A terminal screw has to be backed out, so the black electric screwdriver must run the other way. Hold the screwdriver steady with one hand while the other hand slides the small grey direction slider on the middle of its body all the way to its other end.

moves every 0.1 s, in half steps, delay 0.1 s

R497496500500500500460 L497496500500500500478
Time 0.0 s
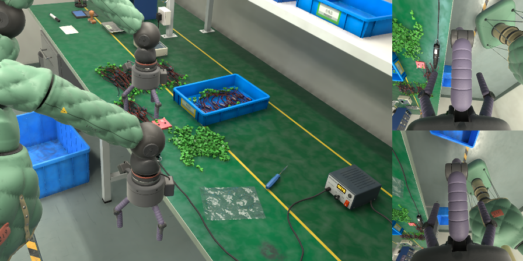C533 R479697442500600500467500406102e404594422 L469683551500600500467500406102e396573555

R496498507499494499460 L497500503500492500500
R495502520496484493460 L499506510501482501500
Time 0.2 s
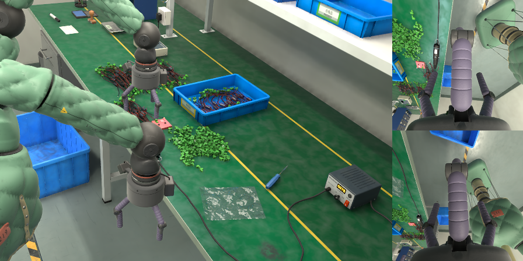C533 R479697442500600500467500406102e404594422 L469683551500600500467500406102e396573555

R491506541493472490500 L500516520501470501500
R489510561490466487460 L504524531501462501500
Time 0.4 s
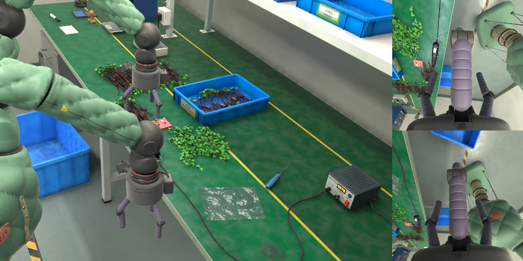C533 R478698445502600498473499404082e404594423 L469684552499600500474500404097e396573555

R489512572490462487460 L504528537503456503500
R488512577490460485460 L505530538503454503500
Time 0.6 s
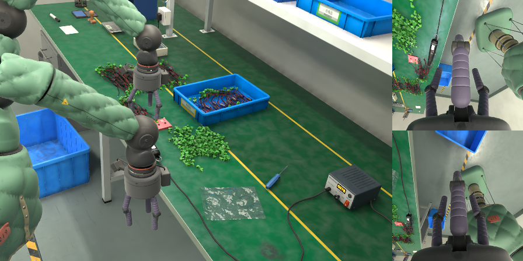C533 R478699451506600495484496401054e403593426 L469687555499600500486500401080e398574555

R488512577490458485460 L505532538503454503500
R488512577490458485472 L504532537504454501500
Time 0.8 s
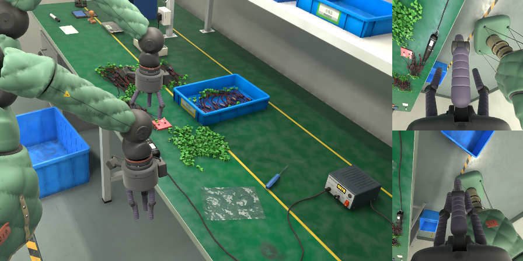C533 R477700458511599493497494400018e403592431 L470690559497600501501501400080e401575556

R486512578490460488500 L504532540504454501500
R486512578490460488500 L504532540504454501500
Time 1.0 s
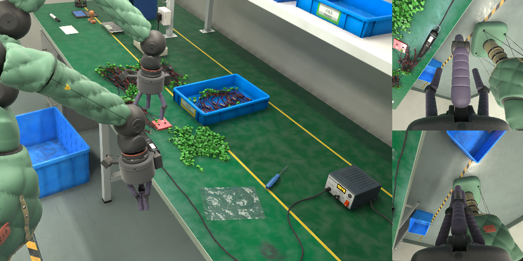C533 R476702465517598492509490401002e402591435 L471693562496600501516502401080e403577558

R488514579491460486500 L505532538503454503500
R489514578490460485500 L504532537503454503500
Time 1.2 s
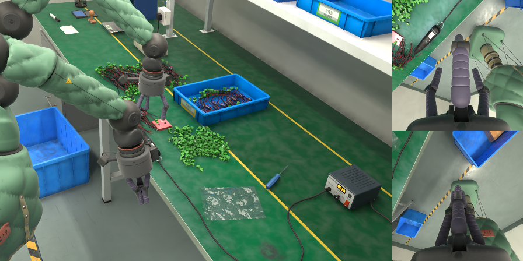C533 R475703473522597491521486403002e401591440 L472696566495600502530503405080e406579559

R489514578490460485500 L502532535503454503500
R486512578490460485500 L504532537504454501500
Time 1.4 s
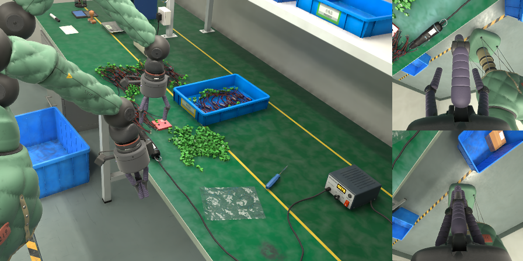C533 R474705480528596491533481407002e401592444 L472700569494600502544504410080e409581560

R488512579491460486500 L504532537504454501500
R488512579490460488500 L504532537503454503500
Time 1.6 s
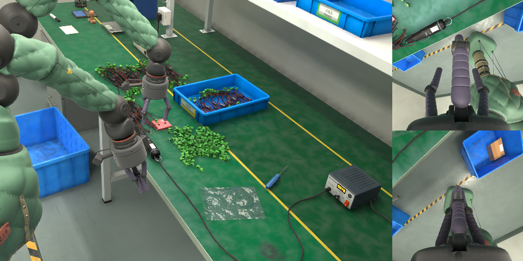C533 R473706487533594491543476413002e400592449 L473703573493600502557505418080e411583562

R489512578488458486500 L504534537501456501500
R488514577490458485500 L504534537501456501500
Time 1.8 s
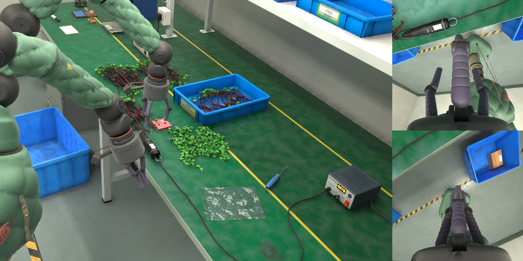C533 R472707495538592492553472420002e399593454 L473706576492600501568507427080e413586563

R489514578490460485500 L502534535504454501500
R488512579491460486500 L504534534504454501500
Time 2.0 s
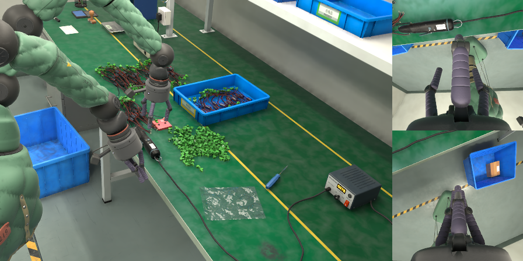C533 R472709502543590495562466429002e399595459 L474710580491600500578507437080e416588565

R489512581491460486500 L502536532503454503500
R488514579491458486500 L504536534503454503500
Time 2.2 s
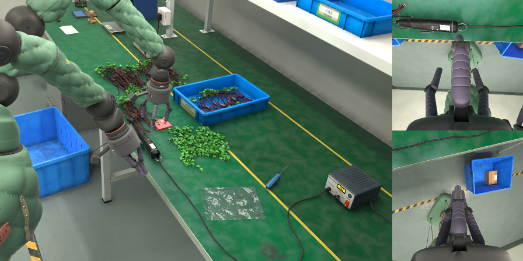C533 R471710509548588497569461439002e398596463 L474713583490600500586508450080e418591567

R488514579490458485500 L502536532503454503500
R489512578488460486500 L502536532503454503500
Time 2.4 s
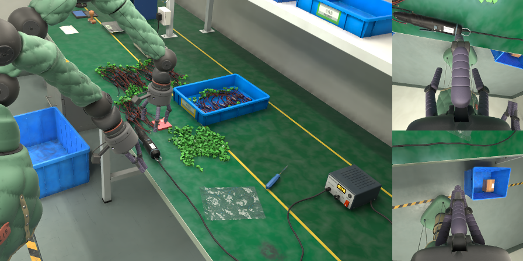C533 R470712517552586501574456449002e397598467 L475717586489599499593510463080e420594569

R488514579490460485500 L501538531504456501500
R488514579490460485500 L502538530504456501500
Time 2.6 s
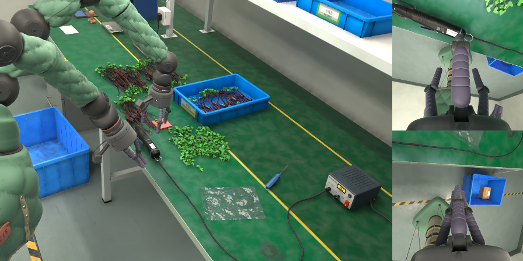C533 R469714524555583505578451461002e396601472 L475721590488599498597511477080e422598571

R488516579491458486500 L501538528501454501500
R490514579491458486500 L502540527501454501500
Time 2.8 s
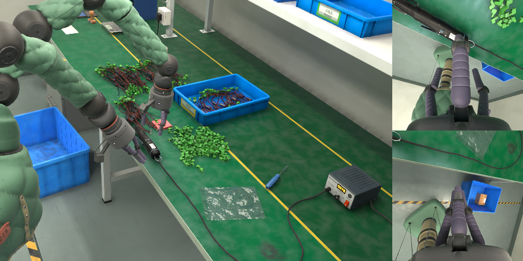C533 R468716532558581509580446473002e395603476 L476725592488599498599512491080e424601573

R490516579490460488500 L501542525503454503500
R490516579490460485500 L501544523504454501500
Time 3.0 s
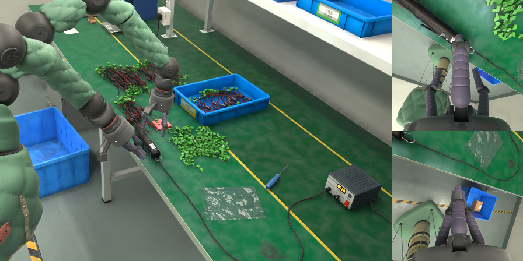C533 R468717539560579514580442485002e394606480 L476729595487599496599513506080e425605575

R492514575490460485500 L499540518504454501500
R493514565490458485500 L496536513504454501500
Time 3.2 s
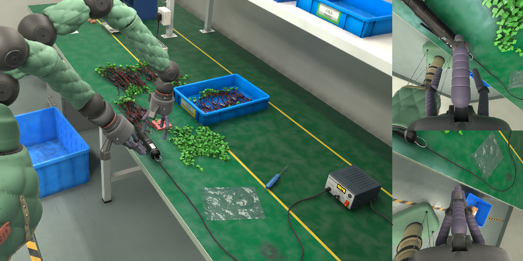C533 R467719547561577519579438498002e394609483 L476733597487599495597513521080e427608576

R495512548491464489500 L494528506501460501500
R498510534493472490500 L496520502501470501500
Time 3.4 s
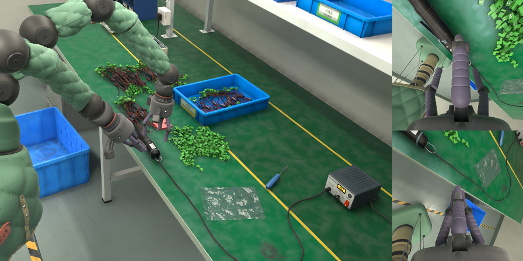C533 R467721553562575524575435510002e393612486 L476737598487599494593514535080e428611578

R500504520496482493500 L496512499501480501500
R500502508
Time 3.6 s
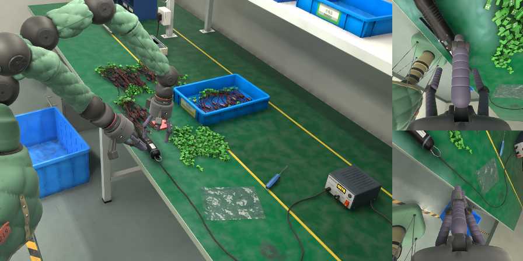C533 R467722556561574528572433518002e394614487 L476739599487599493589514544080e429613578

hold
hold
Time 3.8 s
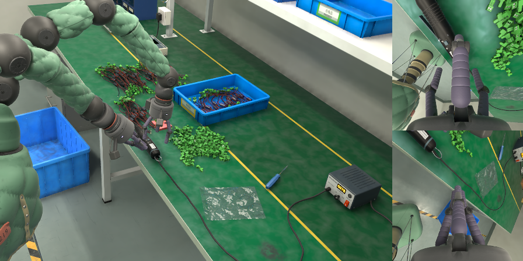C533 R467722557561573529571433520002e394615488 L476740598487599493588514546080e429614579

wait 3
R494494497 L497494500
L496492499
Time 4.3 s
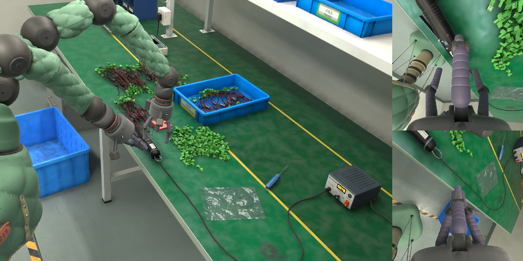C533 R467722556561573529571433520002e394615488 L476740598487599493588514546080e429614579

hold
R497496497
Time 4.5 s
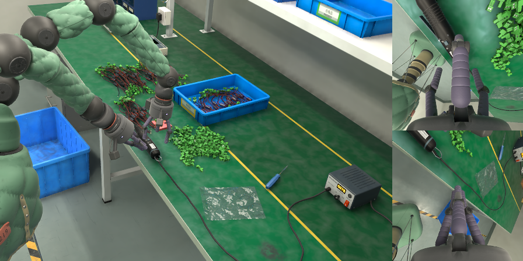C533 R467722556561573529571433520002e394615488 L476739599487599494588514546080e429614579

hold
hold
L496516499
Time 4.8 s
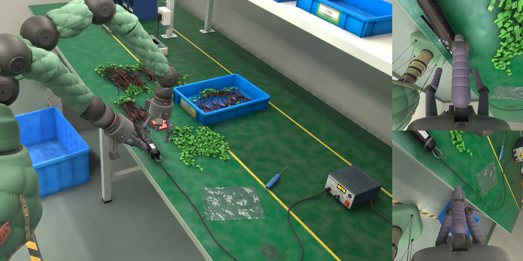C533 R467722556561574529571433520002e394615487 L475739598487599494588514546080e429614579

L493538499
L491558497
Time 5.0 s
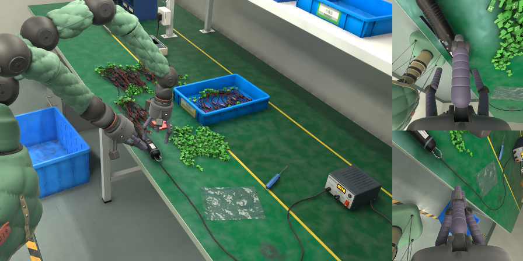C533 R467722556561573529571433520002e394615487 L475741598487599494588514546080e429614579

L491562497
L493550496
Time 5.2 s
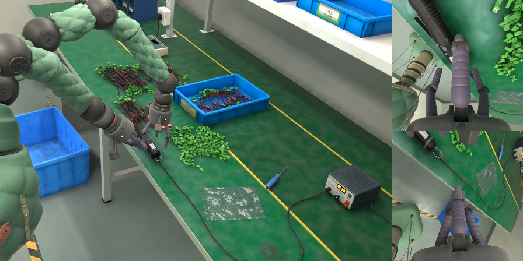C533 R467722556561573529571433520002e394615487 L475747598487599493588515546080e430618580

L493534496
L494516497
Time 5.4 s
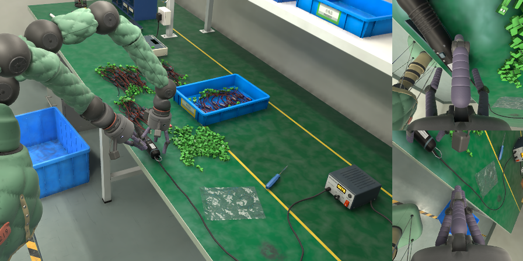C533 R467722556561574529571433520002e394615487 L474752598487599493588515546080e432622580

hold
hold
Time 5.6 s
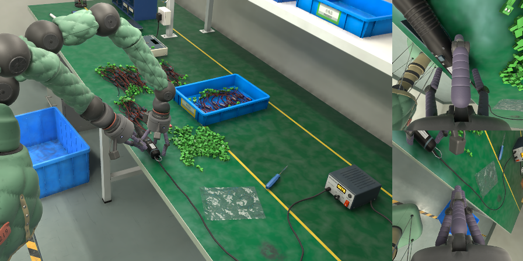C533 R467722556561573529571433520002e394615487 L474753598487599493588514546080e432623581

hold
R499496499500498500500 L499496499500500497460
R497496500499494499500 L499496499500500497460
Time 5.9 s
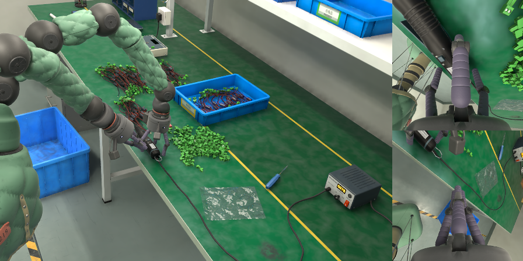C533 R467722556561574529571433520002e394615487 L474754598487599494588514546080e432623581

R497498500500492497500 L497496500500500500460
R499498501500492497500
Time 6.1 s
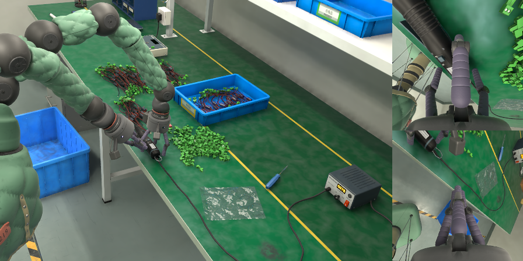C533 R467722556561573530571433521002e394615487 L474754598488599493588514546080e432623581

R501496501498492496500
R501496501497492497500 L497496497500500500460
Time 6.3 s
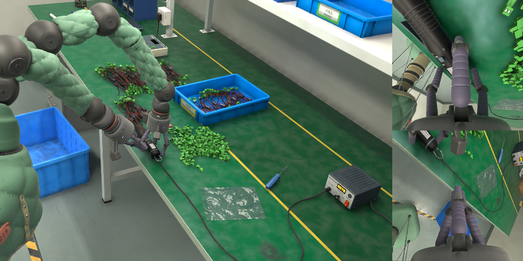C533 R467722557561573531570432523002e394615487 L474754598488599493588514546069e432623581

R501498501497492497500 L497496497500500500460
R501498501500492497500 L497494497500500500490
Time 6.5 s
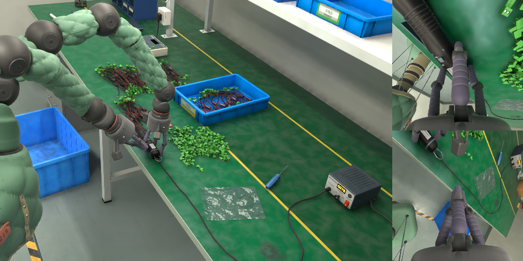C533 R467722557561573532568432526002e394615486 L474753598488599494588514546054e432623581

R503498503498492496500 L498486496500496500490
R504498504498492496500 L501472493500490500490
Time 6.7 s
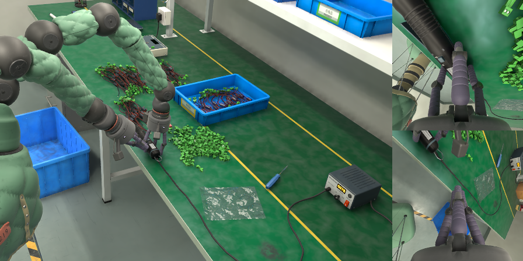C533 R468722557561572533567431528002e394616486 L474753598488599493588514546054e432623581

R506498508497492497500 L511450486501486499500
R507498510497492497500 L522436471500486500500
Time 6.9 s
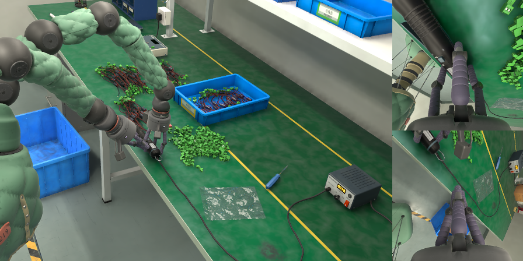C533 R469722558561572534565431530002e395617486 L474751597488599493586514549054e432622581

R510498510500492497500 L543434447501484501500
R512502511500492497500 L561442425501484501500
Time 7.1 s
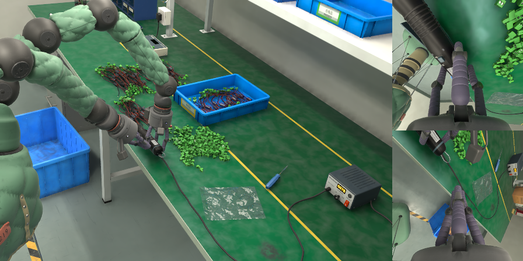C533 R469722559560572535564430532002e395617486 L477746595489599492584514553054e431618579

R516502515498492496500 L573458409501484501500
R520502519497492497500 L577472405500484500500
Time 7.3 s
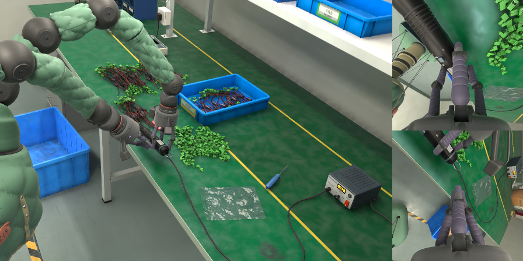C533 R471723560560571536563430534002e396618486 L483741587489599492581514558054e432616575

R527504526497492497500 L570484412500484500500
R535506533499494499500 L559490424500484500500
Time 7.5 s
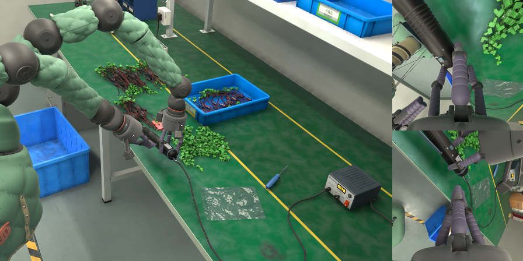C533 R473723562560571537561430536002e397620488 L490740579489599492577514562054e436616571

R542508540500496497500 L544494442500488500500
R545508543 L529494461500490500500
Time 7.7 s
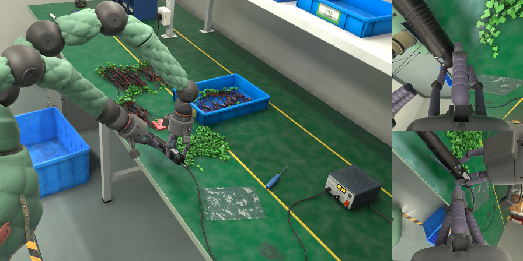C533 R477724566559571538560430538002e400622490 L496739572489599491574514565054e439617567

R543508541501498499500 L515494478
R538506536
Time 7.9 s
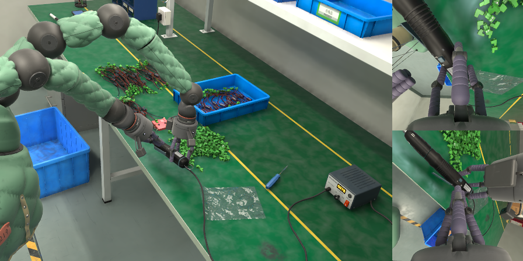C533 R481726570559571538560429538002e402625493 L498740569489599491572514568054e441618565

R526504525 L501492496
R517500517
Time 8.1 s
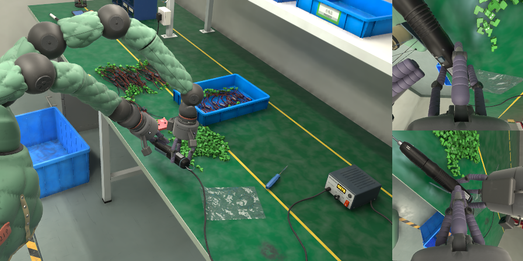C533 R485727573559571539560430538002e404629495 L499740568490599490572514568054e441618565

R509498508
hold
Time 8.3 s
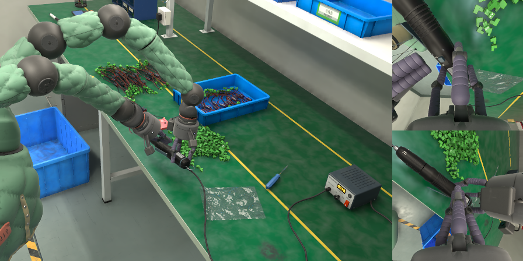C533 R487727575559571539560429538002e405631496 L499739568490599490572514568054e441618565

hold
hold
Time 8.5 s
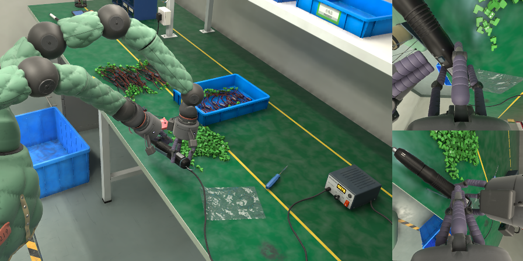C533 R487727575559571539560429538002e406632497 L499739568490599490572514568054e441618565

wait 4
R494496497
hold
hold
R500506497
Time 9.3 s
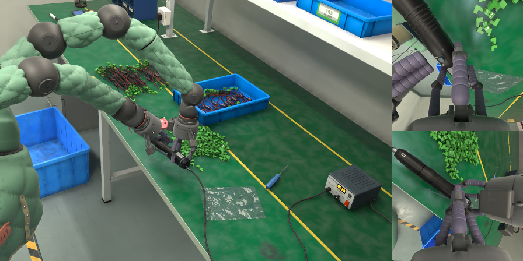C533 R487727575559571539559429538002e406632497 L499739568490599490572514568054e441618565

R504516498499500499500
R507520498
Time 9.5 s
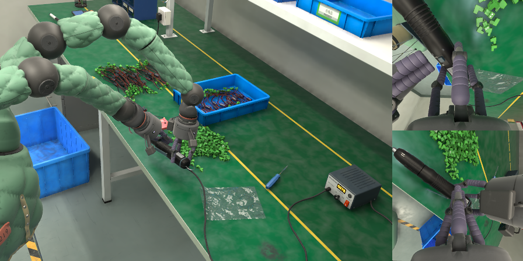C533 R488728575559571539560429538002e406632497 L499739568490599490572514568054e441618565

R506514497
R506504494
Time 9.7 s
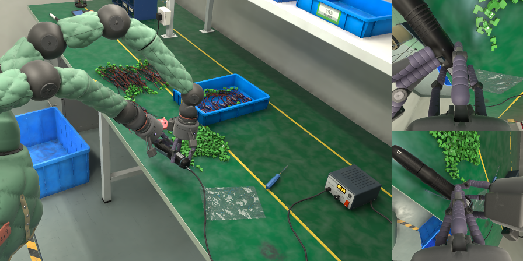C533 R489730576559571538559429539002e406635497 L499739568490599490572514568054e441618565

R504500490501500499500
R505498486 L496492499
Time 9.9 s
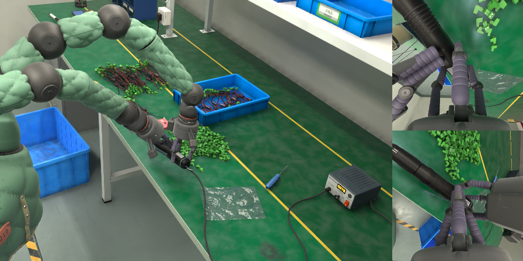C533 R490731575559571538559429539002e407636497 L499739568490599490572514568054e441618565

R508500483 L494492503
R511500480 L492492506
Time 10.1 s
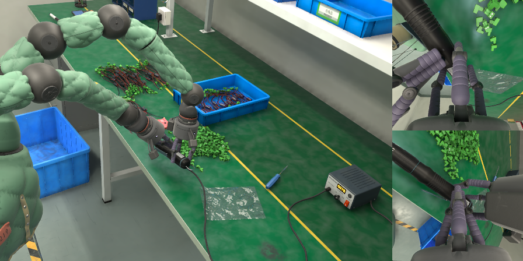C533 R490731574560570539559429538002e407636496 L499739568490599490572514568054e441618565

R509502481 L490492507
R508502483 L489490506
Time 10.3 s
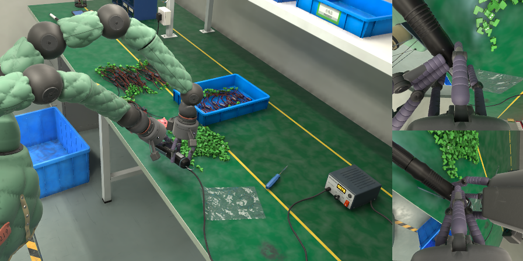C533 R491731574559570540559429538002e408636495 L499739568490599490572514568054e441618565

R509502481 L486490509
hold
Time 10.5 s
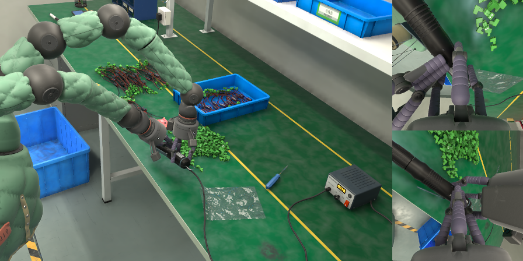C533 R491731573559570540559429538002e408636495 L499739568490599490572514568054e441618565

hold
R500498492 L492492506
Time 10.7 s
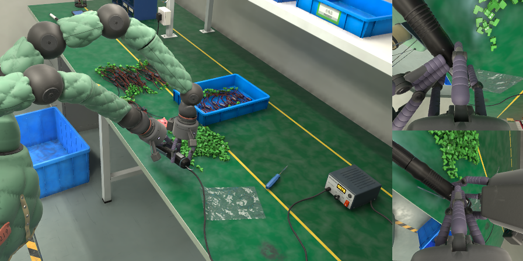C533 R491731573558570541559429538002e409636495 L499739568491599490572514568054e441618565

R491494497 L497494500
R479486496
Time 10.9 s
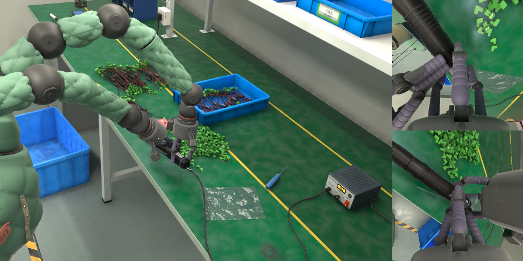C533 R491731573559570540559429538002e409636495 L499740568490599490572514568054e441618565

R463478492
R440468476e479444491 L490492507500504500500
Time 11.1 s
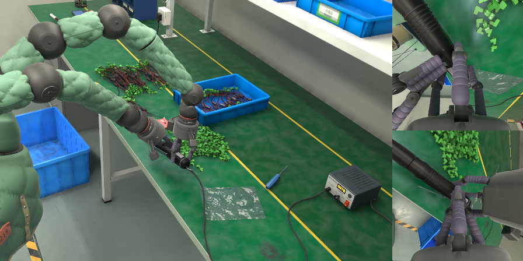C533 R490730573560570539559429538002e408635495 L499740568490599490572514568054e441618565

R424462458e471426478 L481492517501506501500
R414458443 L467492532501510501500
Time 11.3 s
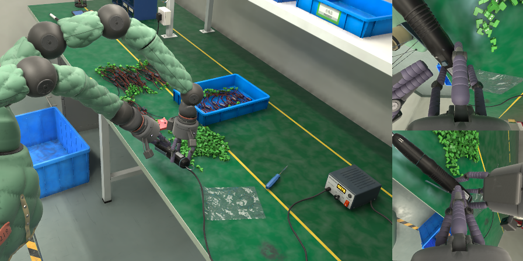C533 R485727571560570539559429538002e405631495 L498740569490599490573514567054e441618565

R409462433 L456494546501512501500
R416466434 L443496559500514500500
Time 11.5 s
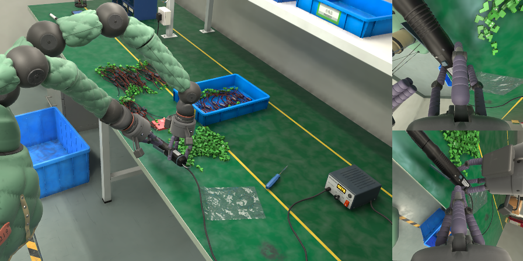C533 R477724566560570539559428538002e402623492 L495740572489599491575514564054e440618566

R429472444 L435500571500514500500
R452482463 L430508577500514500500
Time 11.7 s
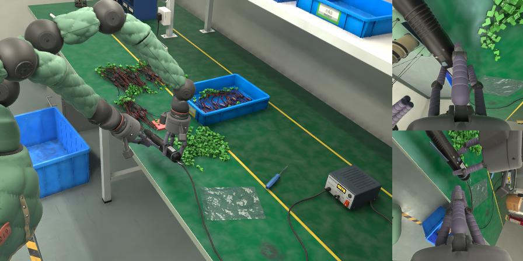C533 R470721560560570539559428538002e397617487 L490740578489599491578514561054e437616569

R474490481 L431518578501516501500
L439530566501516501500
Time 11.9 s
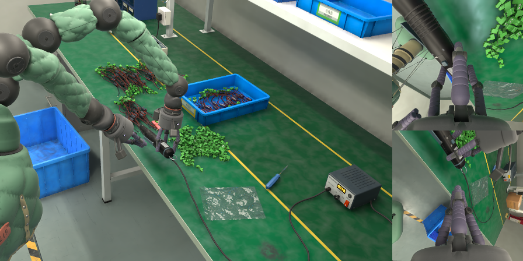C533 R466719557560570539559429538002e394613484 L484741585489599491581514557054e434616573

L453540552501516501500
L467542532501514501500
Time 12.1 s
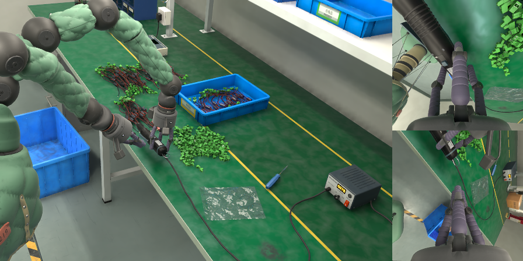C533 R465719557560570539559429538002e394612484 L479745592488599492584514553054e432617576

L479538519503512500500
L489528509501508501500
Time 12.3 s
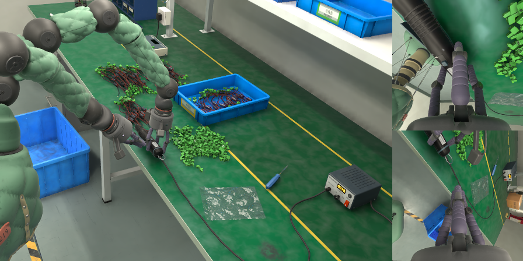C533 R465719557560570539559429538002e394612484 L476749595488599493586514549054e432620578

L494516503
L497504500501502501500
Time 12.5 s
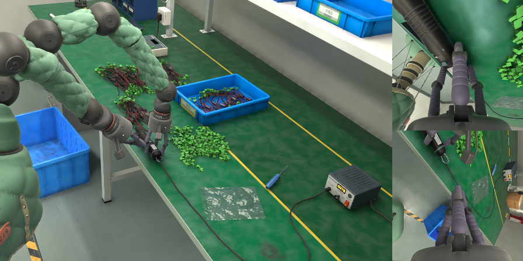C533 R465719557560570539559429538002e394612484 L475753595487599493587514547054e432622579

L499498499
hold
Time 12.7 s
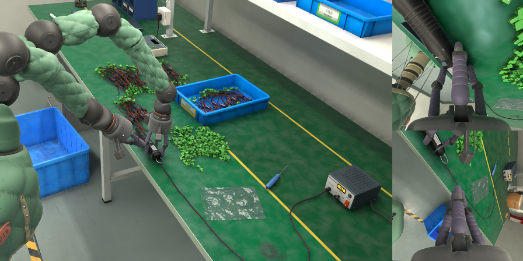C533 R465719557560570539559429538002e394612484 L475753596487599493587514546054e433623579

hold
L499494499501500499500
hold
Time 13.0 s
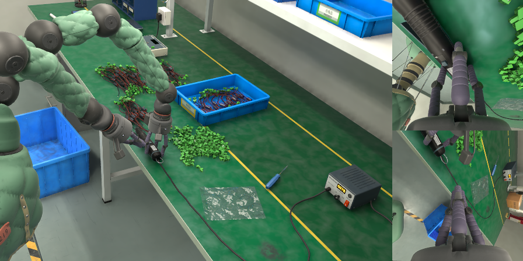C533 R465719557560570539559429538002e394612484 L475753596487599493588514546054e433623579

R499496499
R500496500
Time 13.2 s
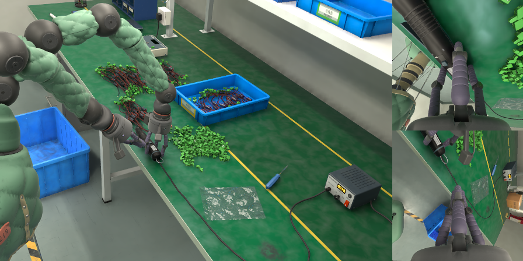C533 R465719557560570539559429538002e394612484 L475753595488599494588514546054e432623579

hold
R499498499
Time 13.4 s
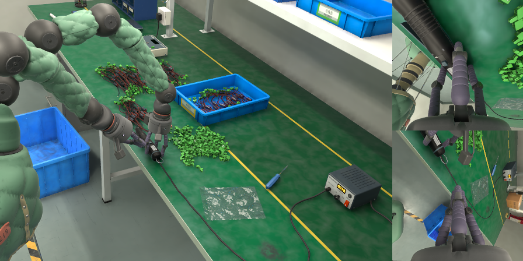C533 R466719557560570539559429538002e394612484 L475753595488599494588514546054e432623579

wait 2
L497494497501500501526
R497496497 L497498497500500500500
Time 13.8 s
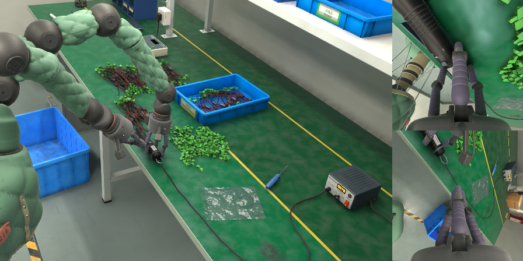C533 R466719557560570539559429538002e394613484 L475753595488599493588514546054e432623579

hold
hold
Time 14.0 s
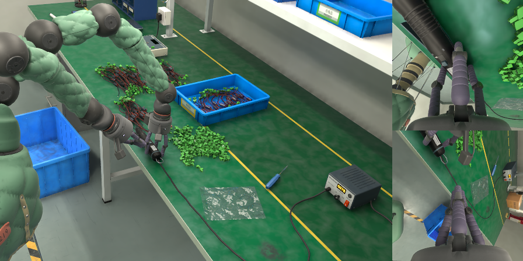C533 R466719557560570539559429538002e394613484 L475753595488599493588514546054e433623579

hold
hold
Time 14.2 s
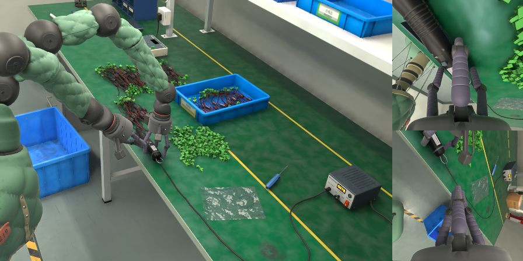C533 R466719557560570539559429538002e394613484 L475754595488599493588514546079e433623579

hold
L500488500
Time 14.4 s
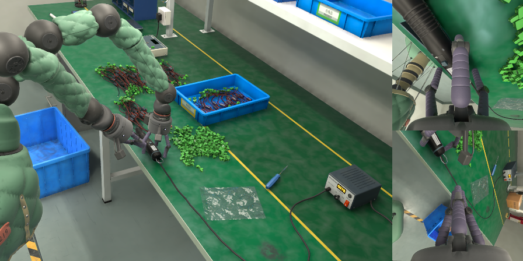C533 R466719557560570539559429538002e394613484 L475754595488599493588514546080e433623579

L501474501
L503450503
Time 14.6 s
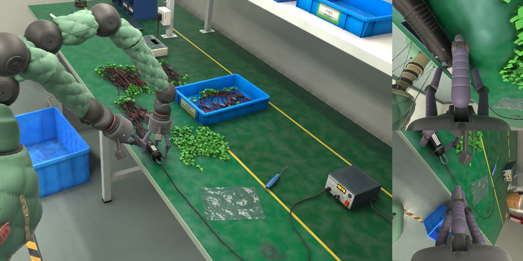C533 R466719557560570539559429538002e394613484 L475753595488599493588514546080e433623579

L506428503
L510410504
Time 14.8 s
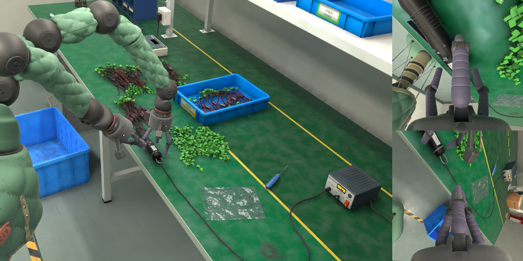C533 R466719557560570539559429538002e394613484 L476748596488599494588514546080e432621579

L510404504
L509414505
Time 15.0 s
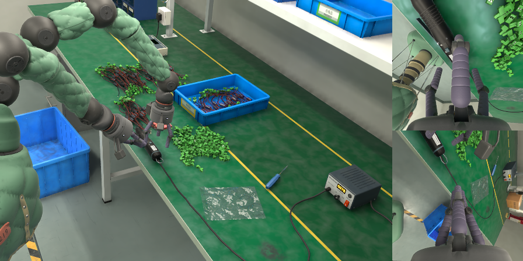C533 R466719557560570539559429538002e394613484 L477740596488599494588513546080e430616578

L506430503
L501454501
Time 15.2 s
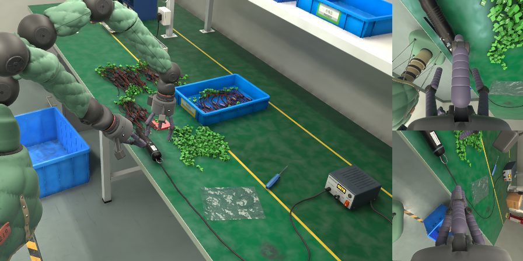C533 R466719557560570539559429538002e394613484 L478733597488599494588513546080e428611577

L500476500
hold
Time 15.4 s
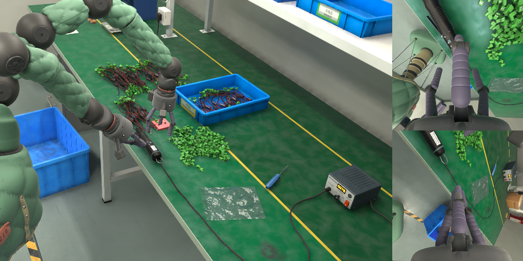C533 R466719557560570539559429538002e394613484 L478729597488599494588514546080e427608576

hold
hold
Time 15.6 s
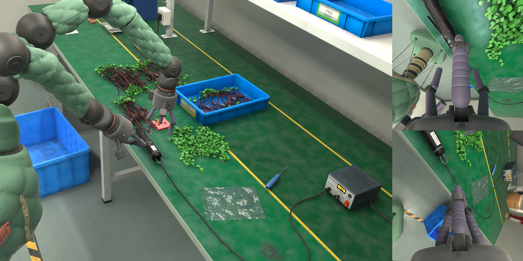C533 R466719557560570539559429538002e394613484 L479729597488599493588514546080e427608576

hold
hold
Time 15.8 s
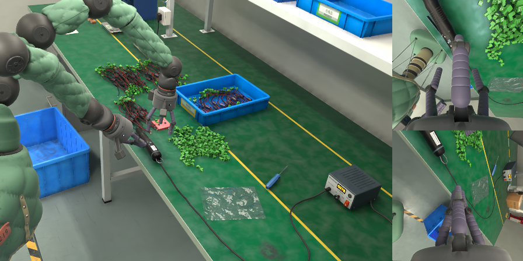C533 R466719557560570539559429538002e394613484 L479729597488599493588514546080e427608576

hold
hold
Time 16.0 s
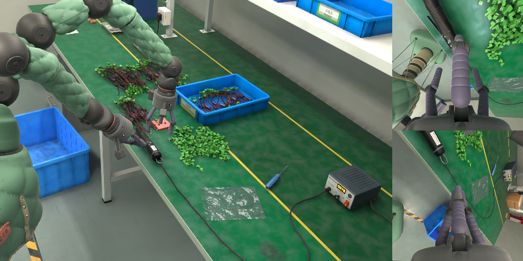C533 R466719557560570539559429538002e394613484 L479729597488599493588514546080e427608576

hold
hold
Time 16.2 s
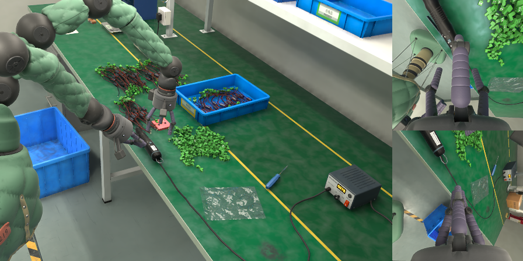C533 R466719557560570539559429538002e394613484 L479729597488599493588514546080e427608576

done
